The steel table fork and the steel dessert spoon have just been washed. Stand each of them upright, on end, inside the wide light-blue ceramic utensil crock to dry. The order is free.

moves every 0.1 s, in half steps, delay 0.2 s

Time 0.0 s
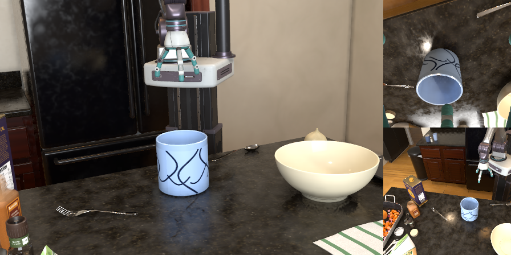C517 R488556583500600500593500463119t500431623i559534623m441534623e486463628

R498500501
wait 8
R496500500500502500500
R489500485493514499500
R482502469488528499500
R476504456486538498500
R471504445481546497500
R466506434478554495500
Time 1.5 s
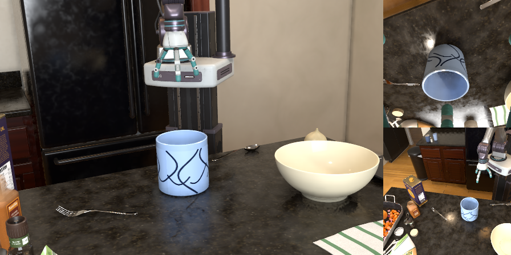C517 R486556578500600495587498451119t500431623i559534623m441534623e485464626

R460508426473562493500
R457508419469566490500
R455508415468566488500
R453508411467566486500
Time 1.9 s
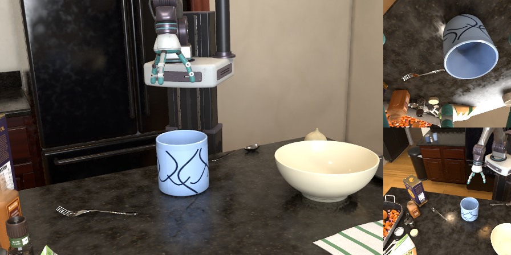C517 R479558564499598479561484422119t500431623i559534623m441534623e482467620

R452508412468564482500
R452508412465562481500
R453508411463562477500
R453508411464560474500
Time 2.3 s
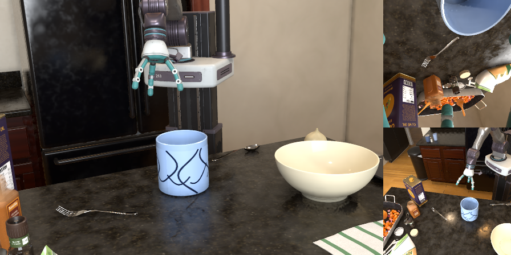C517 R470559545495591460518461410119t500431623i559534623m441534623e479473612

R453508411464558473500
R453508409463554471500
R453510409459554468500
R453510409458550466500
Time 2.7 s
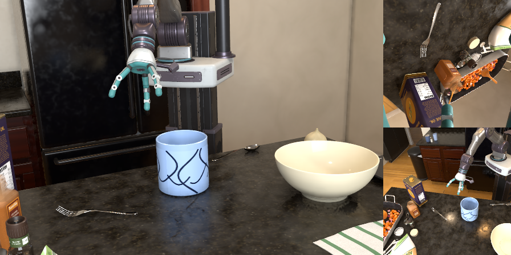C517 R461561525490581442472442424119t500431623i559534623m441534623e475482604

R453508409459548463500
R453508411459544462500
R455508415459540462500
R460508426463534466500
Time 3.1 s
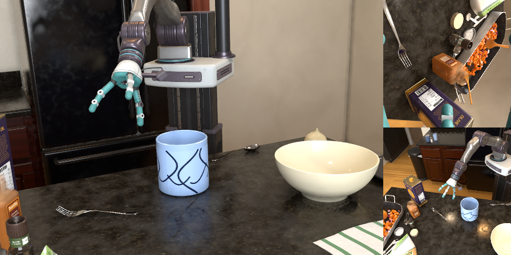C517 R452563506484566426435437457119t500431623i559534623m441534623e471497595

R465506437468528468500
R471504445472522473500
R476502456477516478500
R484500474483510488500
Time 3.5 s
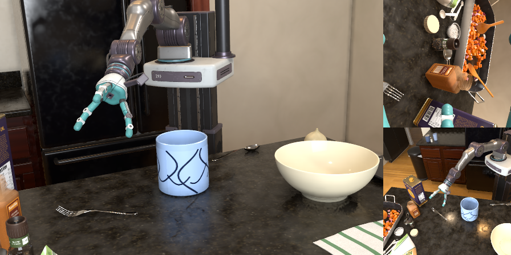C517 R444565490480552417415449489119t500431623i559534623m441534623e468515589

hold
hold
R500498504
hold
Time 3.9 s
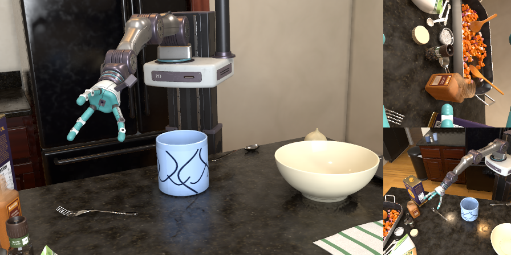C517 R442565485479546414411455499119t500431623i559534623m441534623e467522588

hold
R498498505
hold
hold
R498498505
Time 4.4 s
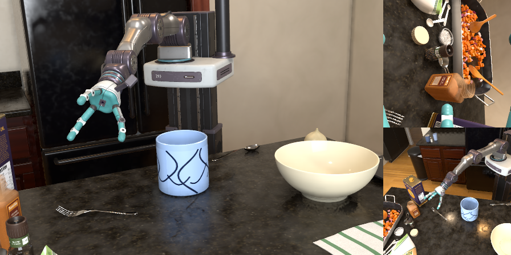C517 R442565485479545413411455499119t500431623i559534623m441534623e467521588

hold
hold
R497500503
R498510505e501512497
R498522505e500526500
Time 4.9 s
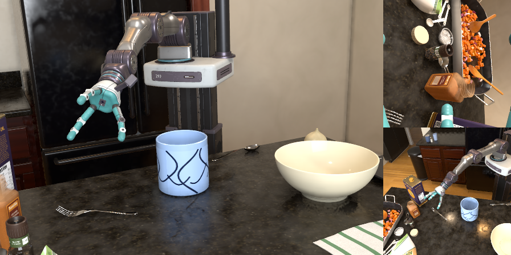C517 R442565485479545413411455499119t500431623i559534623m441534623e467521588

R499534503e500540500
R499544503e500548500
R499556503e500556500
R498552505e500552500
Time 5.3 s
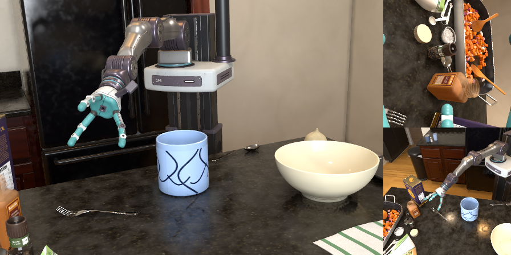C517 R442571485479545413411455499119t500431623i559534623m441534623e467528588

R497546503e502550499
R497542503e500548500
R499542503e500548500
R500540504e500542500
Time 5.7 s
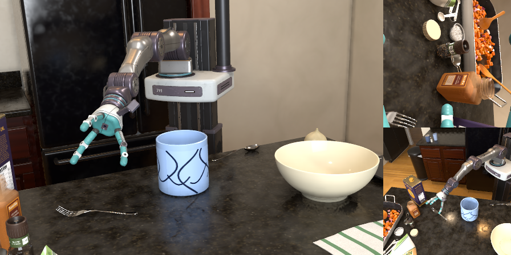C517 R442582485479545413411455499119t500431623i559534623m441534623e467539588

R500542504e500544500
R497542503e500546500
R497538503e500542500
R497534503e500540500
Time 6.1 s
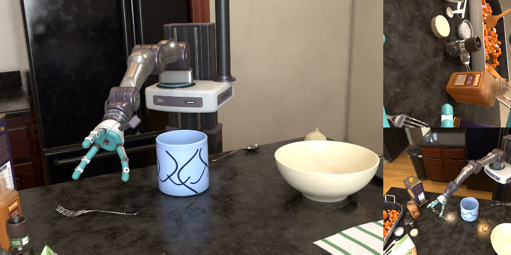C517 R442591485479545413411455499119t500431623i559534623m441534623e467548588

R500542504e500546500
R499544503e502550499
R499542503e500546500
R497532503e500536500
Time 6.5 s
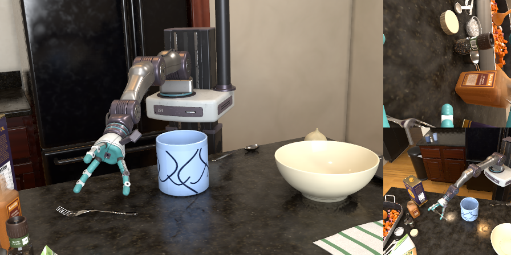C517 R442600486479545413411455499119t500431623i559534623m441534623e467556588

R498520505e500526500
hold
hold
hold
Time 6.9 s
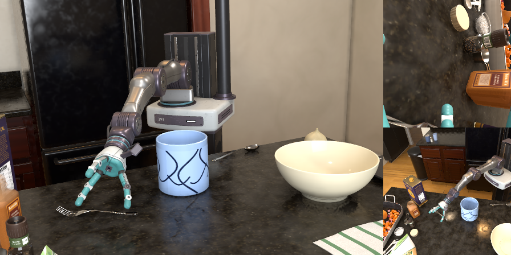C517 R442606486479545413411455499119t500431623i559534623m441534623e467562588

hold
R499500503
R499504503
R497518503502500499500
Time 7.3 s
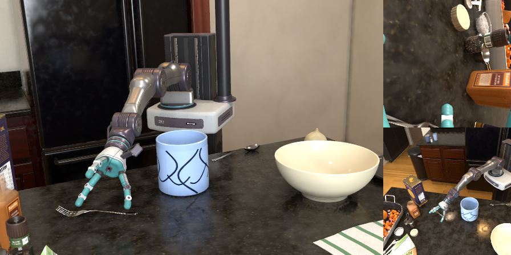C517 R442606486479545413411455499119t500431623i559534623m441534623e467562588

R495532504
R495536504502500499500
R495532504502500499500
R495528504502500499500
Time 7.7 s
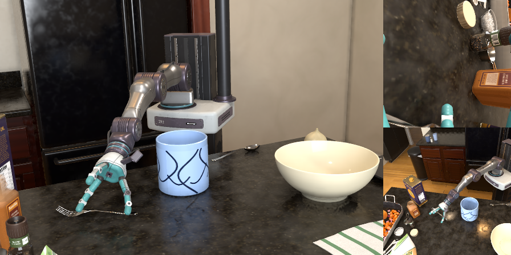C517 R441611486479546414411455498119t500431623i559534623m441534623e467566588

R497520503502500499500
R497510503
R498504505
hold
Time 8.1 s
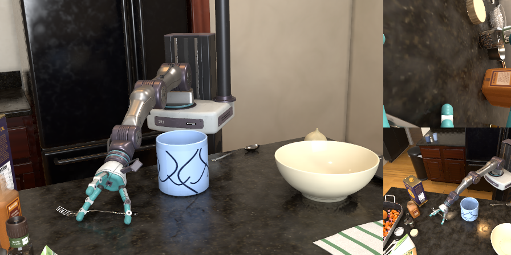C517 R441615486478548415410456498119t500431623i559534623m441534623e467571588

hold
R499502513505502498500m498501499
R496502526511502495500m497502499
R494502540517502494500
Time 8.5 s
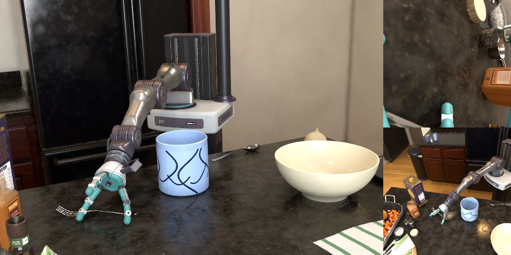C517 R441615487478549415410456497119t500432623i559534623m443533624e467569588

R490502551519504494500m495503498
R489502562523504492500m494503497
R487504567525506491500m494504497
R486504572525506491500m493504497
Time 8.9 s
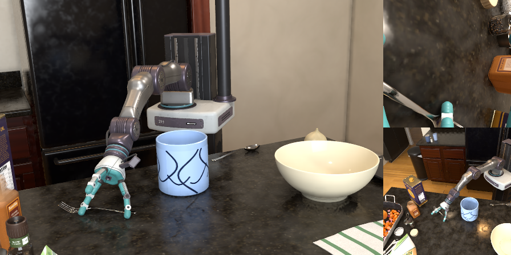C517 R439616496479560423409459494119t500431623i559534623m444533625e466556590

R485504575523506492500m493504497
R486506576523506492500
R485506575523508492500m493504497
R486506572520508491500m493504496
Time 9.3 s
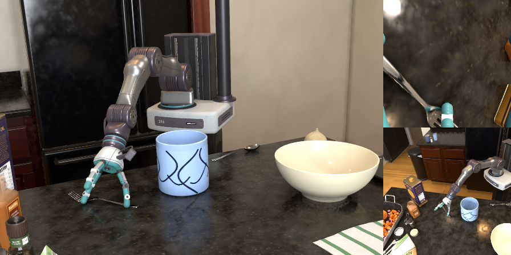C517 R437616510479572434407465491119t500431623i559534623m442534624e464544594

R487506567518508492500
R490506560516506493500
R493504547513506494500
R495502528m497502498
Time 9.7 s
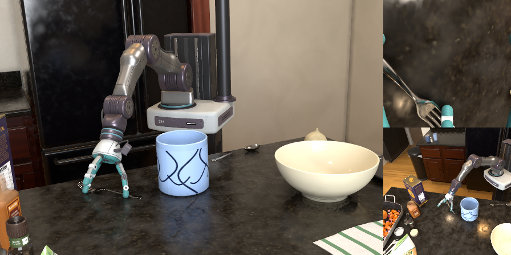C517 R434617524479581445405470491119t500431623i559534623m438536622e462536598

Rm501500500
Rm503498502
Rm504498502
R499500503503498501500m504497503
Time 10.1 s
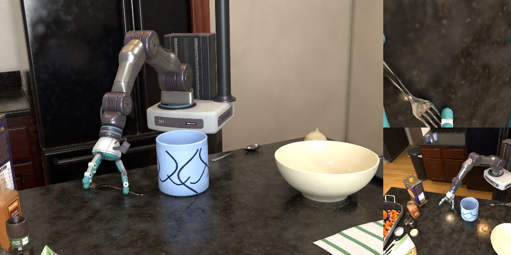C517 R434618527480583448404472492119t500431623i559534623m436537621e462534599

R503496501510490502500m505497503
R508492499518480505500
R511492500528466509500m501499501
R513494501535452510500
R516498506538442511500
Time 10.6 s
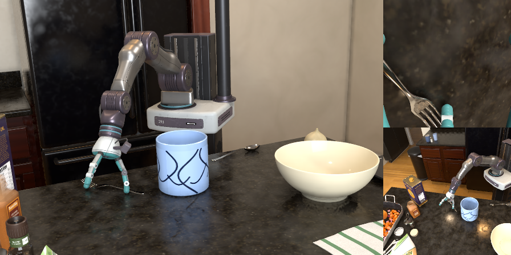C517 R435617527483587454406471480119t500431623i559534623m441534624e462536598

R516502510538436511500
R515506513535434509500
R511508515529438507500
R507506515521450504500m500500499
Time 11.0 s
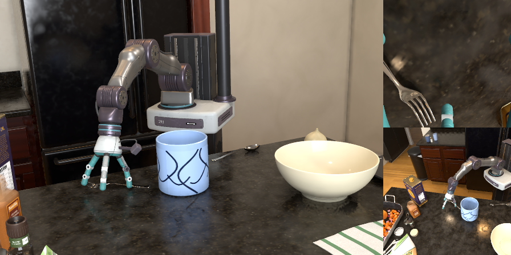C517 R438618528490596473427475437119t500431623i559534623m441534624e462544594

R503504512514466502500
R500502509507482501500
hold
hold
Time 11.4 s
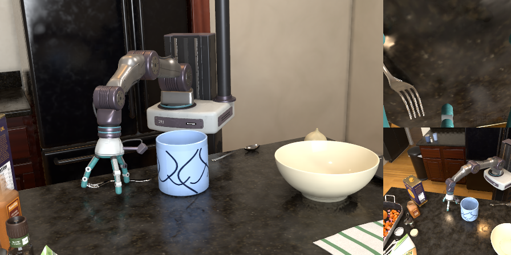C517 R440619531495599485451484414119t500431623i559534623m441534623e462550592

hold
R499492503500494500500t500511500i490494500m511494500
R499484503503486501500t500512500
R499480503503484501500t500511500i491495500m510494500
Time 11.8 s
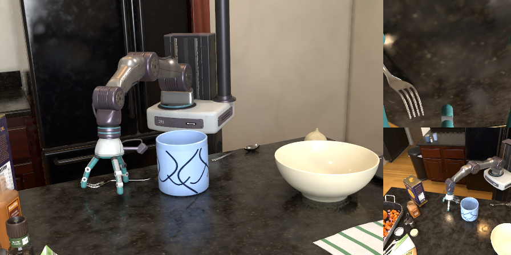C517 R440619531495599485454484413119t500434624i557533624m443533623e462549592

R498480501503482501500t500507499i491495499m510494499
R498480501503480501500t500506500i491495500m510494500
R502480504503476503500t500505500i490495500m511494499
R504482509505470502500t500506500i490494497m511494495
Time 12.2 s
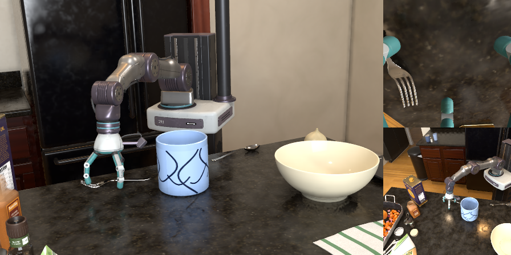C517 R440615531495599487466486407089t500447623i544526623m457525623e462551592

R507484515505464502500t500507500i490494494m511494491
R509492520505458502500t500508499i489494490m511494489
R514498527505454502500t500508496i490494490m510494492
R518504531507450501500t500508494i490495493m504498496
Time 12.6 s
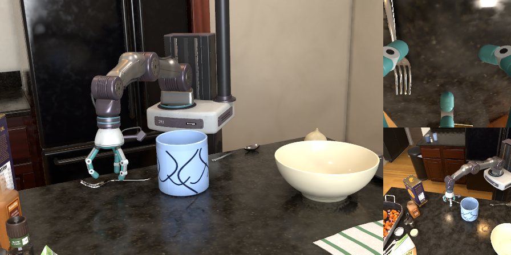C517 R441612533496599489490489401063t500455623i532518618m471517615e462548593

R521508537507450501500t500509492i497498497m503498499
R525508537507450501500t500512491i497498499m503498500
R528506538507450501500t500511494i498499500
R529504535506454499500t500508497i499500500m501500500
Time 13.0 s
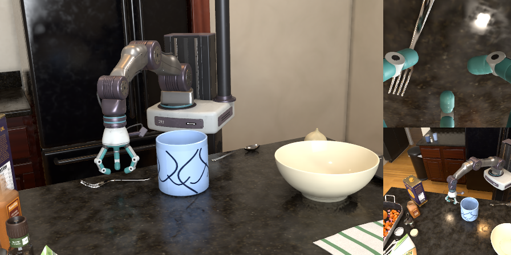C517 R446614539498600493526494404045t500467615i524514611m476514611e464539596

R530504533506460499500t500500502i493496497m507496497
R529502531506466499500t500494502i499499500m501500500
R526500528504470500500t500499499
R523498522504474498500t500504497
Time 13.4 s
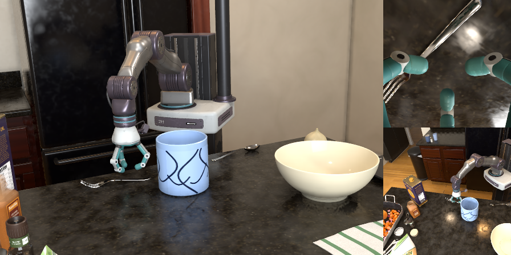C517 R452615546499600497553498415036t500471614i520511610m481511610e467533598

R521498521504478498500t500506498
R520500520504480498500
R516500517502482499500t500501500
R509498511
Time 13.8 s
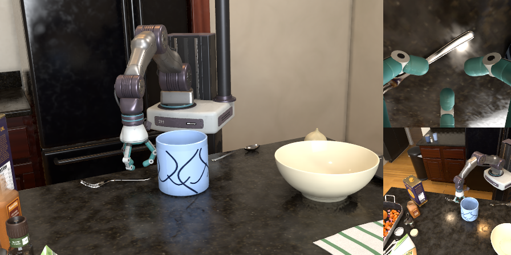C517 R457615550500600499567500426036t500475611i521512611m479512611e470530600

R502498505500496500500
hold
hold
R496512502
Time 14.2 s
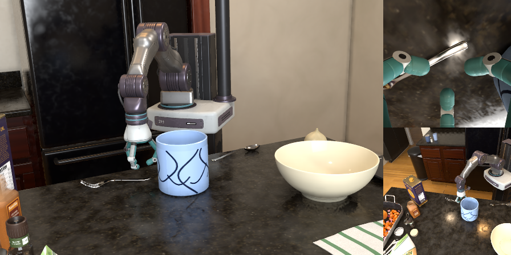C517 R458615551500600500571500429036t500475611i521512611m479512611e471529600

R494526501
R491534500502502499500
R491532500
R494528501
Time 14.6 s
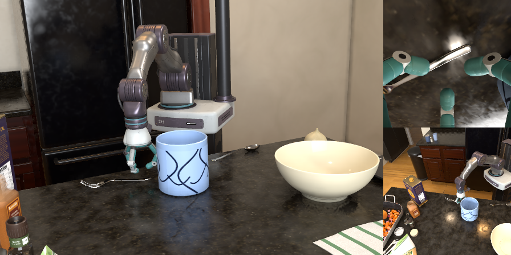C517 R457619551500600500570500429036t500475611i521512611m479512611e470532598

R499522503
R499518503
R499516503
R499510503
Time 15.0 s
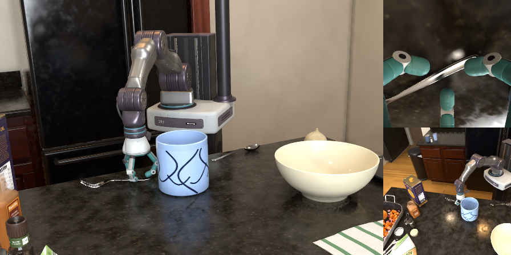C517 R457624550500600501570500428036t500475611i521512611m479512611e469535597

R499506503
hold
Ri502501503
hold
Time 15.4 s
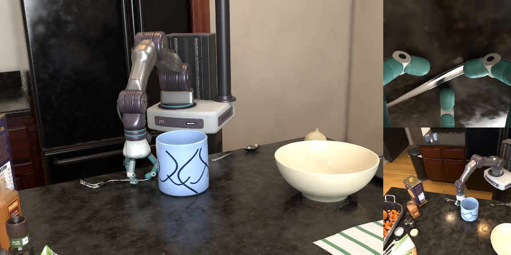C517 R457625550500600501570500428035t500475611i520512609m479512611e469536596

hold
Ri503502504
Rt500505500i498499503m504498500
R499506503i498499502
Rt500505500i497498502m504498500
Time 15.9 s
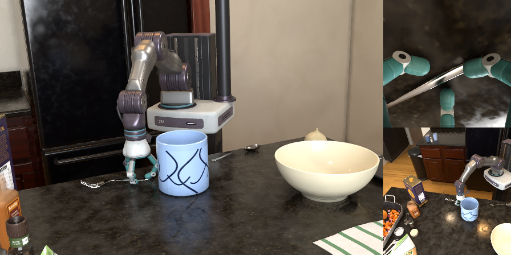C517 R457625550500600501570500428034t500476611i520512610m479512611e469536596

Rt500503500i497498502m504498500
Rt500503500m504498500
Rt500503500i498499502m504498500
Rt500503500i498499502m504498500
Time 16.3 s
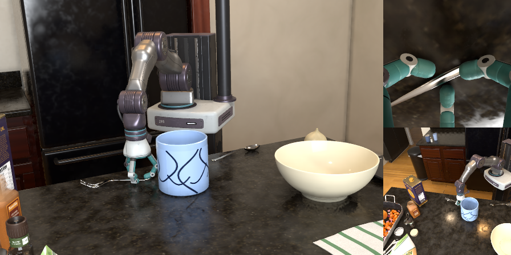C517 R457625551500600501570500429024t500481611i516509609m484509611e469536596

Rt500504500i498499502m504498500
Rt500504500m504498500
Rt500504500i503502503m504498500
Rt500504500m500500499
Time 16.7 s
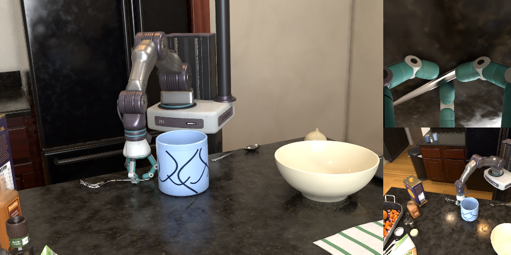C517 R457626551500600500570500428015t500485611i513508608m488507611e469536596

Rt500504500m499500500
Rt500504500
Rt500500499i501501502m502499499
Rt500502498i498499500m506497497
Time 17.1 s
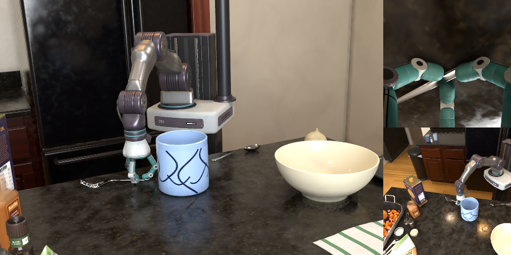C517 R457626551500600500570500428013t500490611i513508608m488507611e469536596

Ri497499500
Rt500503498
hold
hold
R499500503
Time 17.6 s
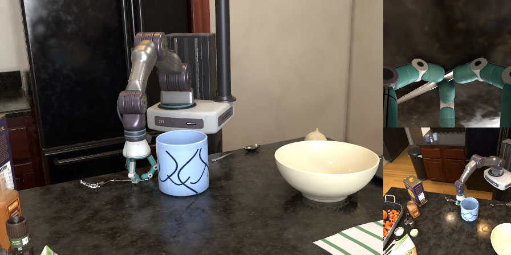C517 R457626550500600500570500428010t500490610i511506608m490506610e469536596

R499496503
R499492503
R499490503
R499484503
R499480503
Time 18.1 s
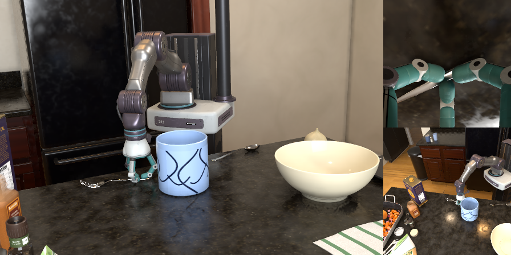C517 R457625550500600501570500428009t500490610i511506608m490506610e469535597

R499472503
R499464503498502501500
R499452503492510501500
R500440504484522503500
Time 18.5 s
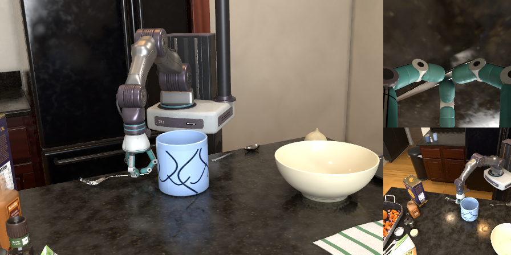C517 R457619551500600500570500428009t500490610i511506608m490506611e469532598

R501430506479532503500
R500422504475536503500
R500410504470540501500
R498400505466544498500
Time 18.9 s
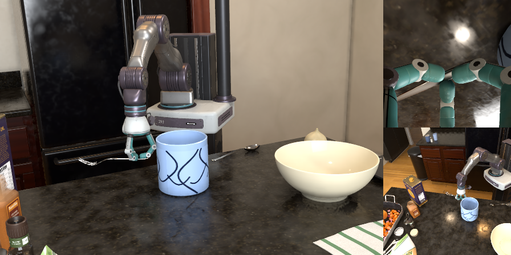C517 R457606550496599486554491416009t500490610i511506608m490506611e472520607

R499394507464548494500
R499394507464548492500
R500394504462546489500
R499394503461544487500
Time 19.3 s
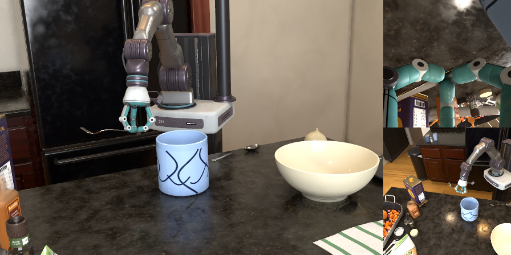C517 R457584551491593464524467409009t500490610i511506608m490506611e475507622

R503400501460542485500
R508408499461540481500
R516418491460536479500
R521428484458532475500
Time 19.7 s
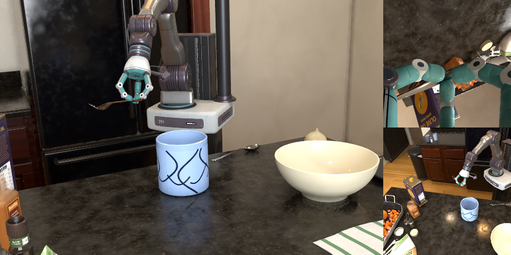C517 R458563550486581443492441419009t500490610i511506608m490506611e479501636

R530442478457528473500
R539452474458522471500
R547464468458518466500t500503499i500499500m505497497
R553472463459514463500
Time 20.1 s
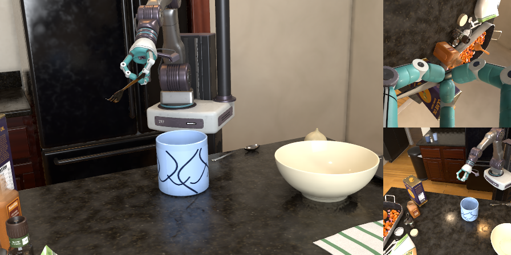C517 R464550545486563424464425444009t500490610i511506608m490506611e481499643

R557482457460510461500
R560490453462506460500
R562498452467504460500
R562504457469500461500
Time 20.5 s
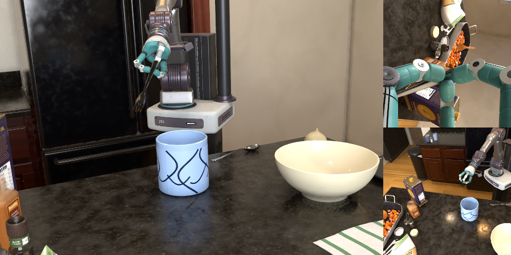C517 R476545536494543410440426469008t500490611i510506608m490506611e483499641

R553504463474498466500
R543504470479498472500
R535502475484498479500
R527502481487498482500
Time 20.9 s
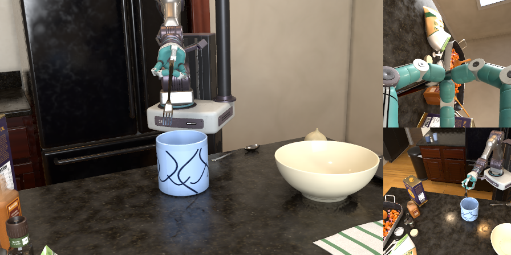C517 R487545528502526403423438482008t500490611i510506608m490506611e485502633

R516500491492498488500
R505500498
hold
hold
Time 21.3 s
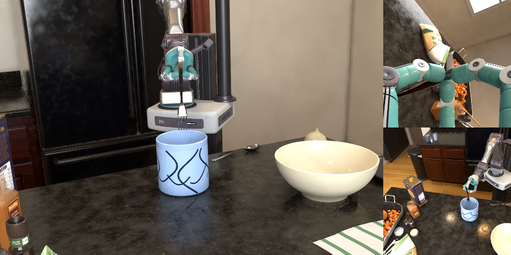C517 R491545525505520402418444485008t500490611i510506608m490506611e486503629

hold
hold
hold
R496500500
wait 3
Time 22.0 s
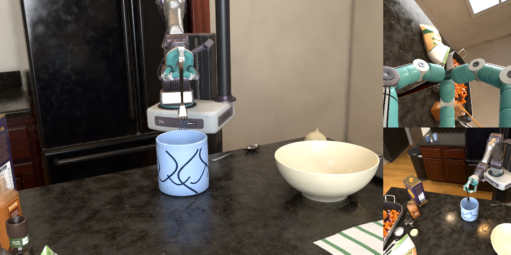C517 R491546524505520402418444485008t500490611i510506608m490506611e486503629

R494520501500500500500
R493542499502500499500
R494558496
R494564496504500498500
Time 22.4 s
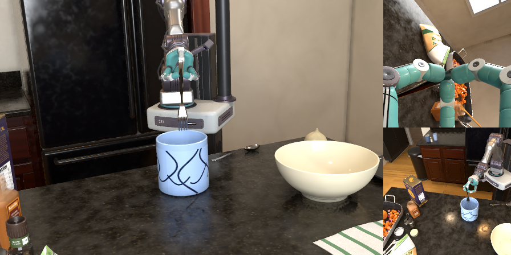C517 R491548524504520402418444485008t500490611i510506608m490506611e486504627

R494576496
R494584496504500498500
R494584496
R495580498502500499500
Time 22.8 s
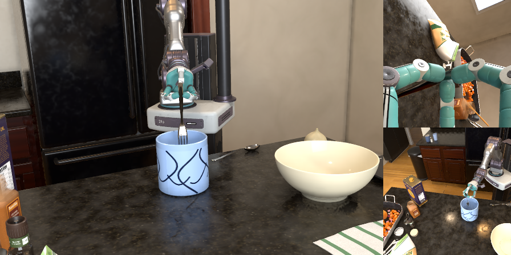C517 R490563523504522402418445484008t500490611i510506608m490506611e486510618

R494570501
R494558501
R496544502
R496532502500500500500
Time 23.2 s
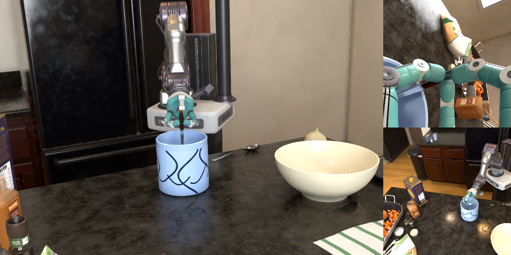C517 R490579523504523403418446484008t500490611i510506608m490506611e487517608

R496524502
R496518502
hold
R497508503
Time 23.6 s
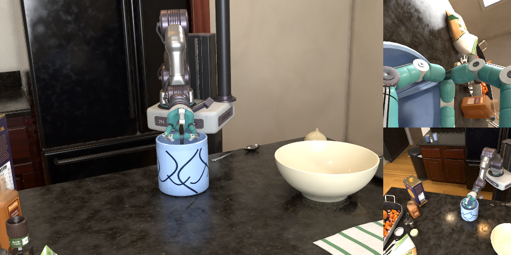C517 R489585522503522403418445485008t500490611i510506608m490506611e487521605

hold
hold
Rt500502499m503497497
Rt500501500m501499499
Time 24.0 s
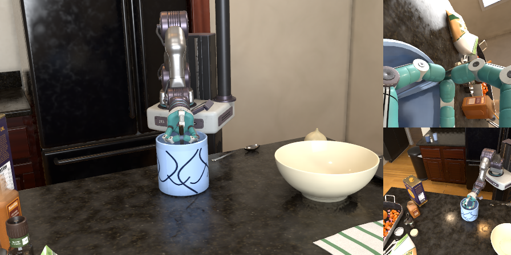C517 R489586522503522403418445485008t500490611i510506608m490506611e487522604

Rt500499500i501501500m499501500
Rt500496500i503502500m497502500
Rt500494500i505503500m495503500
Rt500490500i505503502m493504500
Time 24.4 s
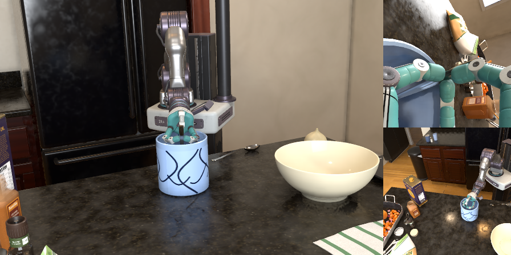C517 R489586522503523403418445484009t500490611i511506608m490506611e487522604

Rt500493500m495503500
Ri502501503
Ri501501502
hold
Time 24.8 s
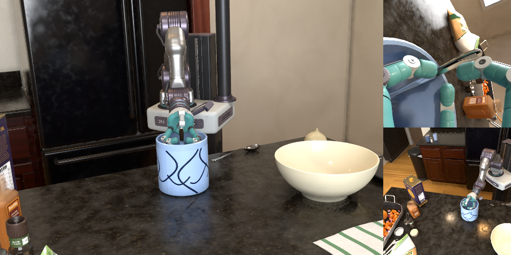C517 R489586522503523403418445484024t500480611i515509609m484510611e487522604

hold
Ri501500500
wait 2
R497484519504500500500t500495500i505503500m495503500
R496468535507500501500
R496450539511500500500m496502500
R496438535515500500500
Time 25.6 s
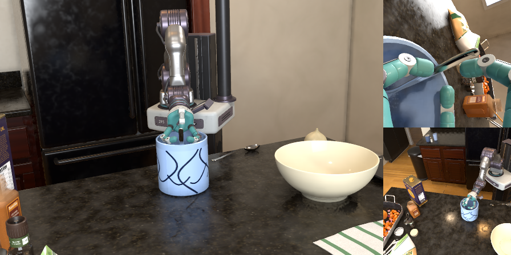C517 R489584526503526403418446483033t500476611i520511611m480512611e487518608

R497420523522500499500
R498412516530500498500
R507434525534504489500
R515472544538508478500
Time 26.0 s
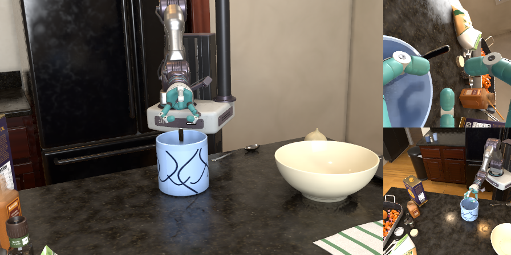C517 R489569530503540408417449475037t500475611i522512611m478512611e486506624

R524516557539514469500
R530544566539518465500
R531558569539520465500
R533560568540522467500
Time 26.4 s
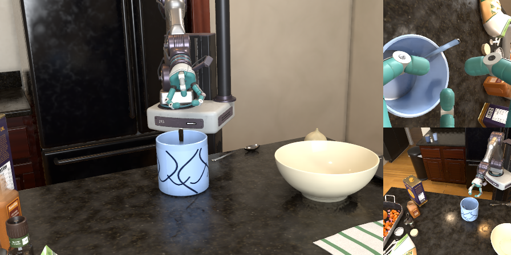C517 R494570541506561421407474472037t500475611i522513611m478512611e487502633

R534562570541524470500
R534562570540526473500
R534562570542526477500
R534562570541528479500
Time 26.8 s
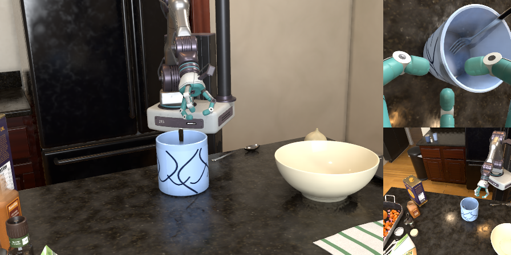C517 R501583556510579440401501486037t500475611i522513611m478512611e489501635

R533562568541530484500
R534560566541532488500
R533560564542532492500
R532560560540534495500
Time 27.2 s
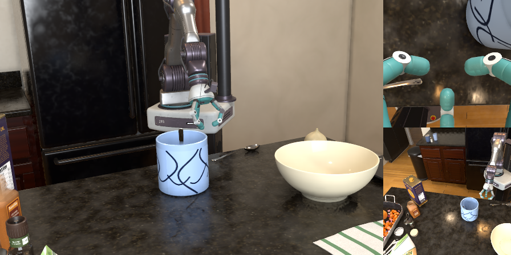C517 R508596570510592462402514510037t500475611i522513611m478512611e492503631

R528558553537534499500
R525552546534532502500
R520542535528526505500
R513534525522522505500
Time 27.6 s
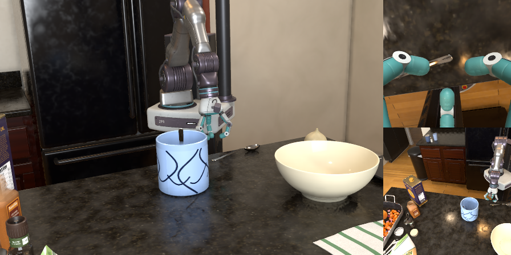C517 R514609582505599486407510536037t500475611i522513611m478512611e498507624

R508526518516518506500
R505520515513516505500
R502512510
hold
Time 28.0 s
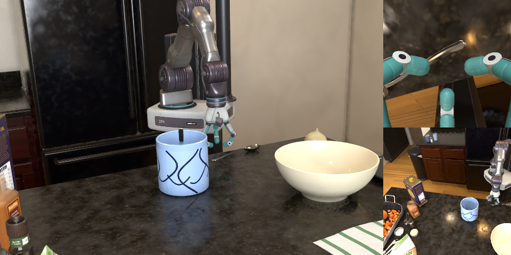C517 R516615587500600499413500550037t500475611i522513611m478512611e502511619

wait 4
R500500500
hold
R500498500
hold
hold
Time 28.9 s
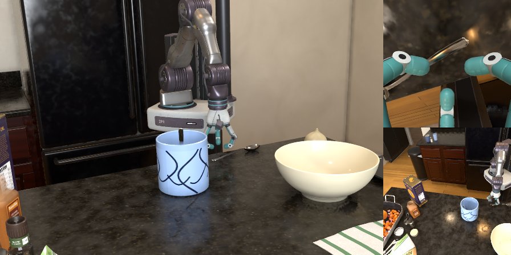C517 R517615587500600500414500550037t500475611i522513611m478512611e503512619

R500514500
R502528499
R502532499
R501530497
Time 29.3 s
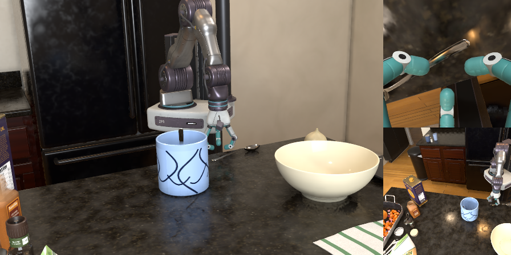C517 R517618587500600500414500550037t500475611i522513611m478512611e504514617

R500526500
R498522501
R498518501
R498516501
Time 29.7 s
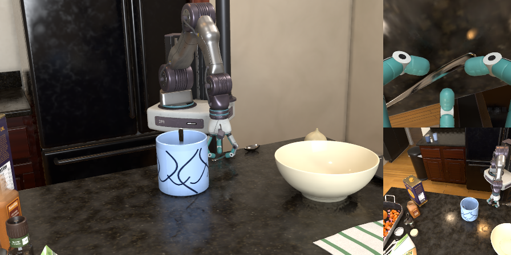C517 R518624586500600500414500550037t500475611i522513611m478512611e506517614

hold
R499506503
Ri501501503
hold
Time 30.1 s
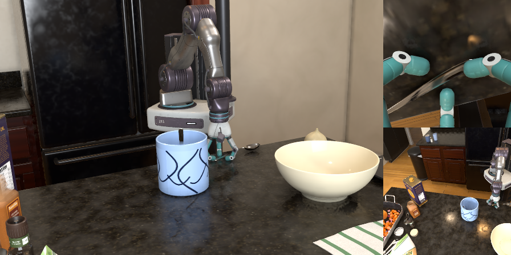C517 R518625586500600500414500551036t500475611i521512609m478512611e506518612

Ri502501504
hold
Ri503502505
Rt500505500i498499503m504498500
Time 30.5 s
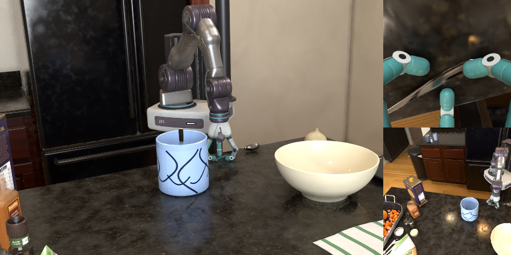C517 R518625586500600500414500550035t500475611i520512609m479512611e506518613

Ri498499502
Rt500505500i497498502m504498500
Rt500503500m504498500
Rt500503500i498499502m504498500
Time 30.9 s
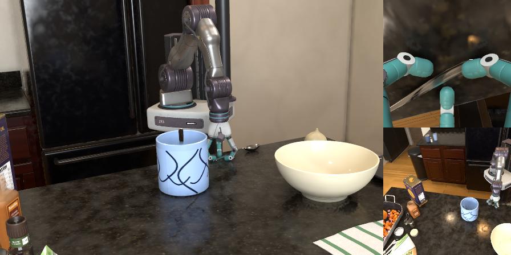C517 R517625586500600500414500550028t500480611i518511609m482511611e506518613

Ri502501502m504498500
Rt500503500m504498500
Rt500503500m504498500
Rt500503500m504498500
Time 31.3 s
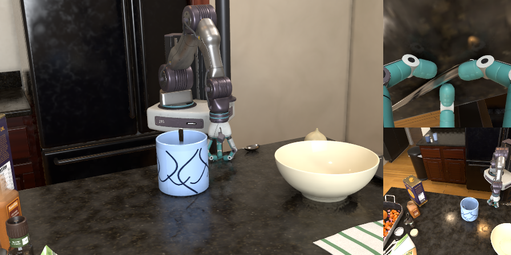C517 R518625586500600500414500550022t500483611i517510608m486508611e506518613

Rt500504500m504498500
Rm502499500
Rt500504500m499500500
Rt500504500
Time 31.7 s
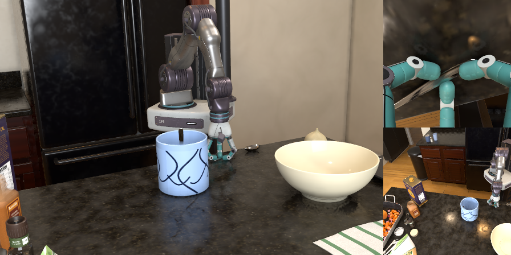C517 R518625587500600500414500550017t500487611i517510608m489506611e506518613

Rt500499500m501499500
Rt500501498i497499500m506497497
hold
Rt500502498
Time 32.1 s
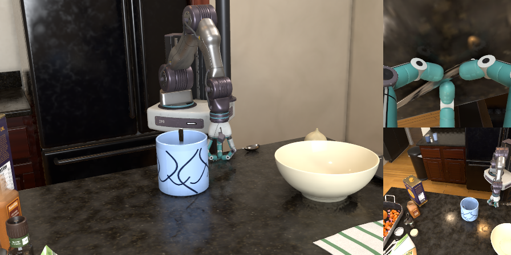C517 R518625587500600500414500550016t500488611i517510608m489506611e506518613

Rt500502499i499500501
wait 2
R497498499
R497494499
R498492501
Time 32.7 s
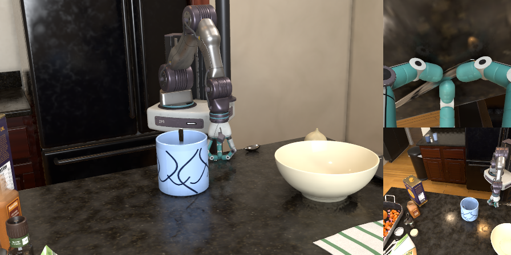C517 R518625587500600500414500550013t500488610i515508608m490506610e506518613

R498490501
R498486501t500503499i499499500m503498498
R498480501
R499472503
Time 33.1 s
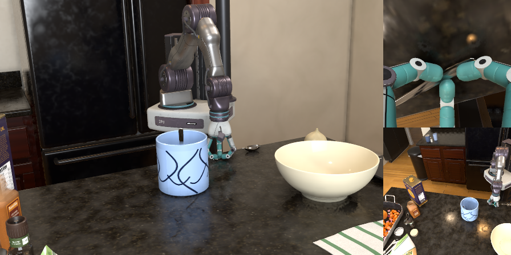C517 R518624586500600500414500550013t500488610i515509608m491505610e505517614

R498464501499498498500t500503498m504497498
R496454500494492496500
R494442496487486495500
R493432494481482493500
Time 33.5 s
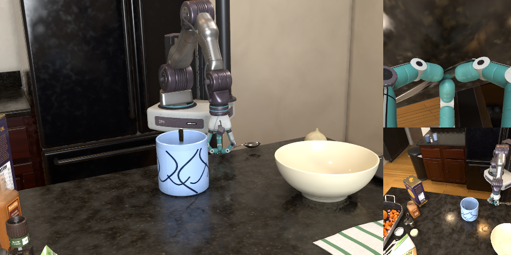C517 R518618586500600499413501549011t500489611i513508608m491505611e503512618

R492422493479480492500
R492410493475476494500
R491400491472472495500
R490396492470470496500
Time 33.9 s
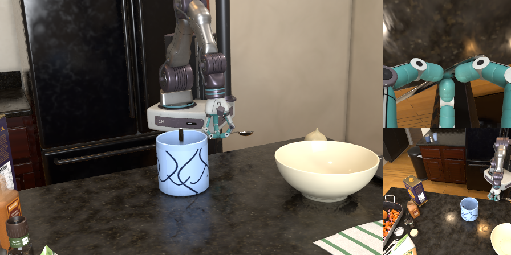C517 R517603584506599486408511537011t500489611i513508608m491505611e496503632

R489394490468472497500t500503498m504496497
R489394490467472500500m504496497
R490396487466472502500m504496497
R487398482464474503500i501499501m504496497
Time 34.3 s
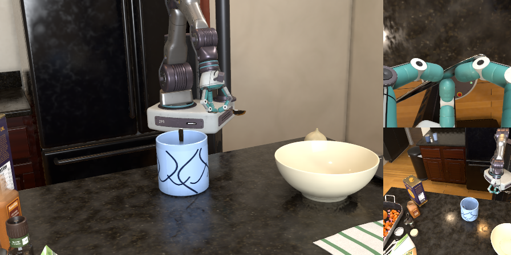C517 R515581582513593466403519514011t500489611i513508608m491505611e488497649

R484400474463476506500i501499501m503496497
R476406461460478509500i501499501m503496497
R469418446457482511500i501499501m503496497
R462436430456486515500t500504498i501499501m503496497
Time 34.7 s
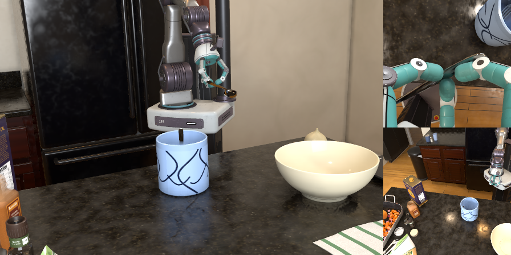C517 R513559577519582446402516490011t500488611i513508609m491505611e484497661

R456452417457490517500i501499501m503496497
R450472408460494518500i501499500m503496496
R448488403464498518500i501499500m503496497
R445500402467500519500i501499500m503496497
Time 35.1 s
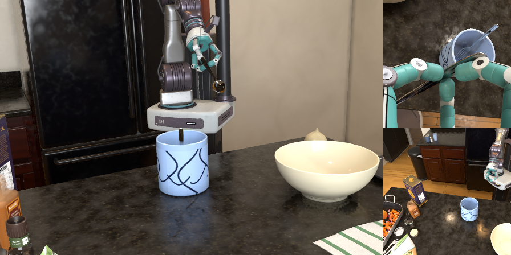C517 R506546562517565426402500478011t500489611i513508609m491505611e485497658

R445504402468500521500i501499501m503496497
R447508407470500522500i501499501m503496497
R451508415474502520500i501499500m503496497
R457506429479502516500i501499500m503496497
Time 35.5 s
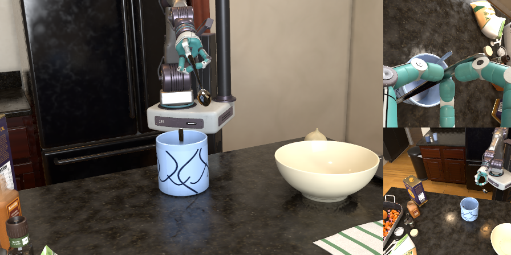C517 R497546542509548413404481480011t500489611i513508609m491505611e486498644

R466506443482502513500i501499500m503496497
R471504456485502511500i501499500m503496497
R477504464489500509500t500504498i499500500m504495497
R485502481494500505500
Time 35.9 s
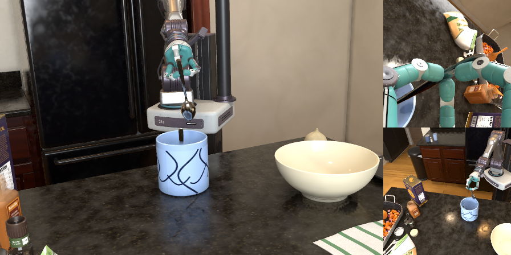C517 R489547528503536407407467484011t500489611i513508609m491505611e485502632

R490500493496500502500
hold
hold
R497500503500500500500
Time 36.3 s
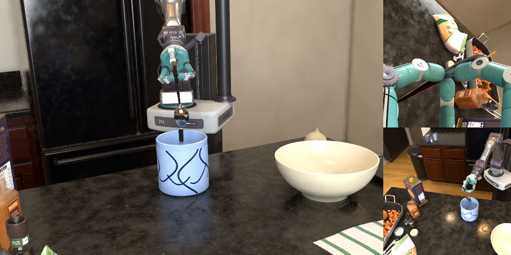C517 R487547524502532405408463486010t500490611i513507609m491505611e485503630

hold
R498510501
R500532500
R503550501
R503560501
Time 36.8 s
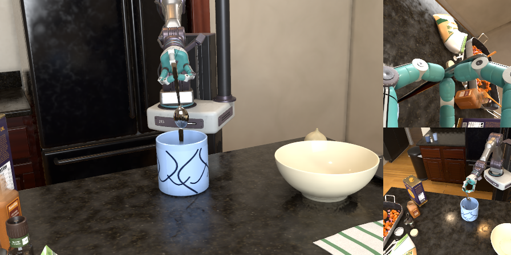C517 R487550524502532405408463485010t500490611i513507609m491505611e485504628

R503568501499498498500
R503580503
R503584503
R501584502
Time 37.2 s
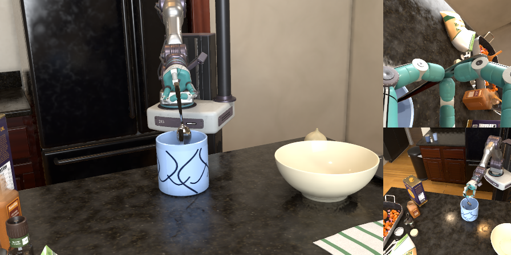C517 R489564524503532405408464485010t500490611i513507609m492505611e486507621

R501574502
R501564502
R499550503
R499538503
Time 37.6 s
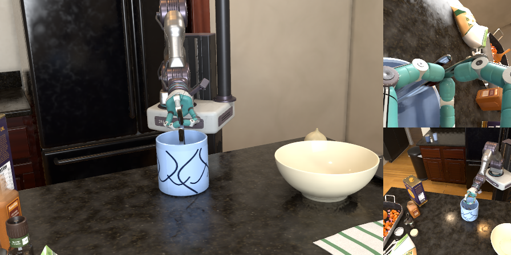C517 R489580524503532405408464484010t500490611i513507609m492505611e486514612

R499528503
R499522503
R496512502
R496506502
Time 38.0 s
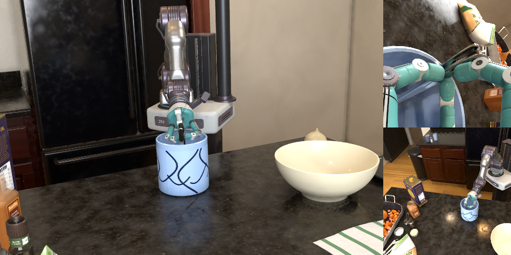C517 R490587524504532405408464484010t500490611i513507609m492505611e487518607

R496500502500500500500
hold
hold
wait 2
R497498503
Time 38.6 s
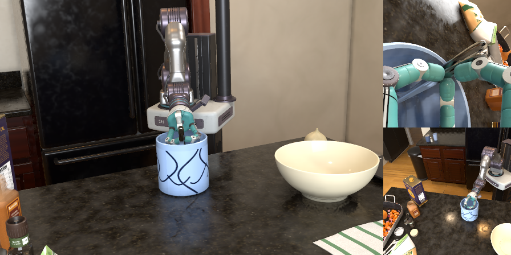C517 R490588524503532405408464484010t500490611i513507609m492505611e487519607

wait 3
Rt500502498m504498497
Rt500498499i502501501m499501498
Rt500492501i504502502m493504500
Rt500491501m491505500
Ri504502502m491505501
hold
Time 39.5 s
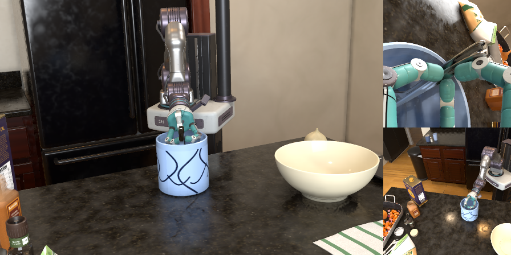C517 R490588524503532405408464484016t500485611i514508610m488507611e487519607

Rm498501500
hold
Rm501499500
hold
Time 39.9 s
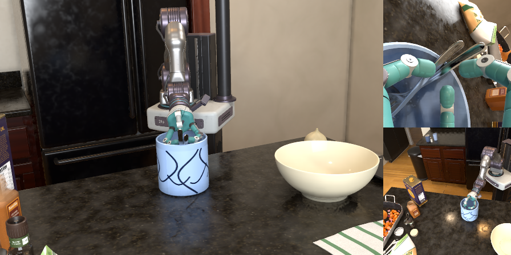C517 R490587524503532405408464484026t500480612i517510611m483510611e487519607

hold
R497484517503500501500t500488500i510506500m490506500
R496468530506500499500t500488501i511506501m489506501
R495454537509500500500
R495446533512500501500
R495430522518500501500
R497414512524500500500t500499500
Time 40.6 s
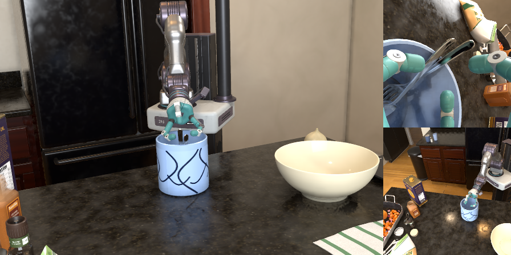C517 R489581529503537407408464483048t500469613i527515612m473515612e486511616

R496402506527500501500
R497400503525500502500
R497406503520500500500
R499414503515500500500
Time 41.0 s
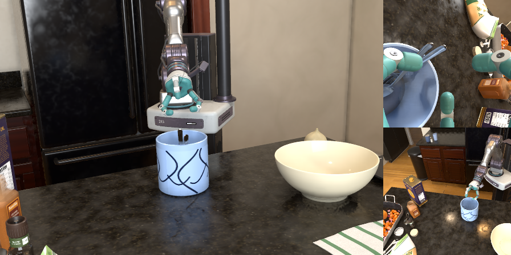C517 R489563531503551414409467477051t500468613i528516612m472516612e486503630

R496430502512500501500
R496444502509500500500
R496454502506500499500
R498462501506500499500
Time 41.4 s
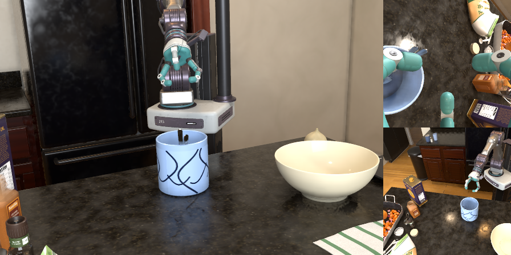C517 R489547532503560420409469473051t500468613i528516612m472516612e485501634

R496478502
hold
hold
hold
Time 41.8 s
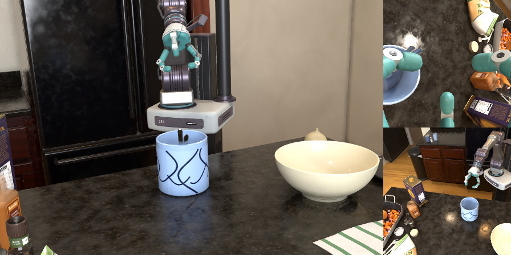C517 R489541532503563422409470472051t500468613i528516612m472516612e485501634

hold
hold
R496500500
hold
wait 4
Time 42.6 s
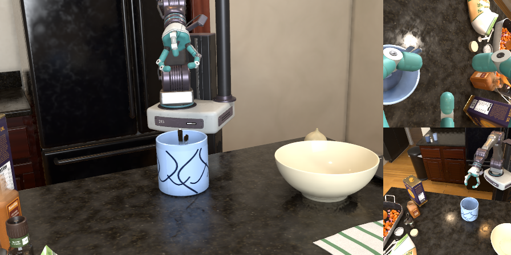C517 R489541531503563422409470473051t500468613i528516612m472516612e485501634

hold
hold
hold
hold
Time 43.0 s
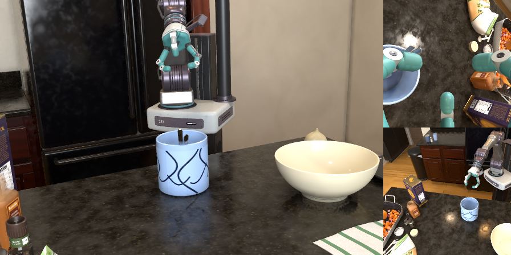C517 R489541531503563422409470473051t500468613i528516612m472516612e485501634

hold
hold
hold
hold
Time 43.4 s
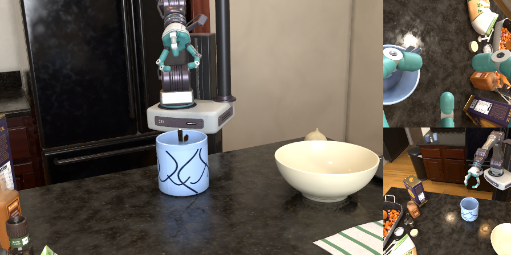C517 R489541531503563422409470473051t500468613i528516612m472516612e485501634

done
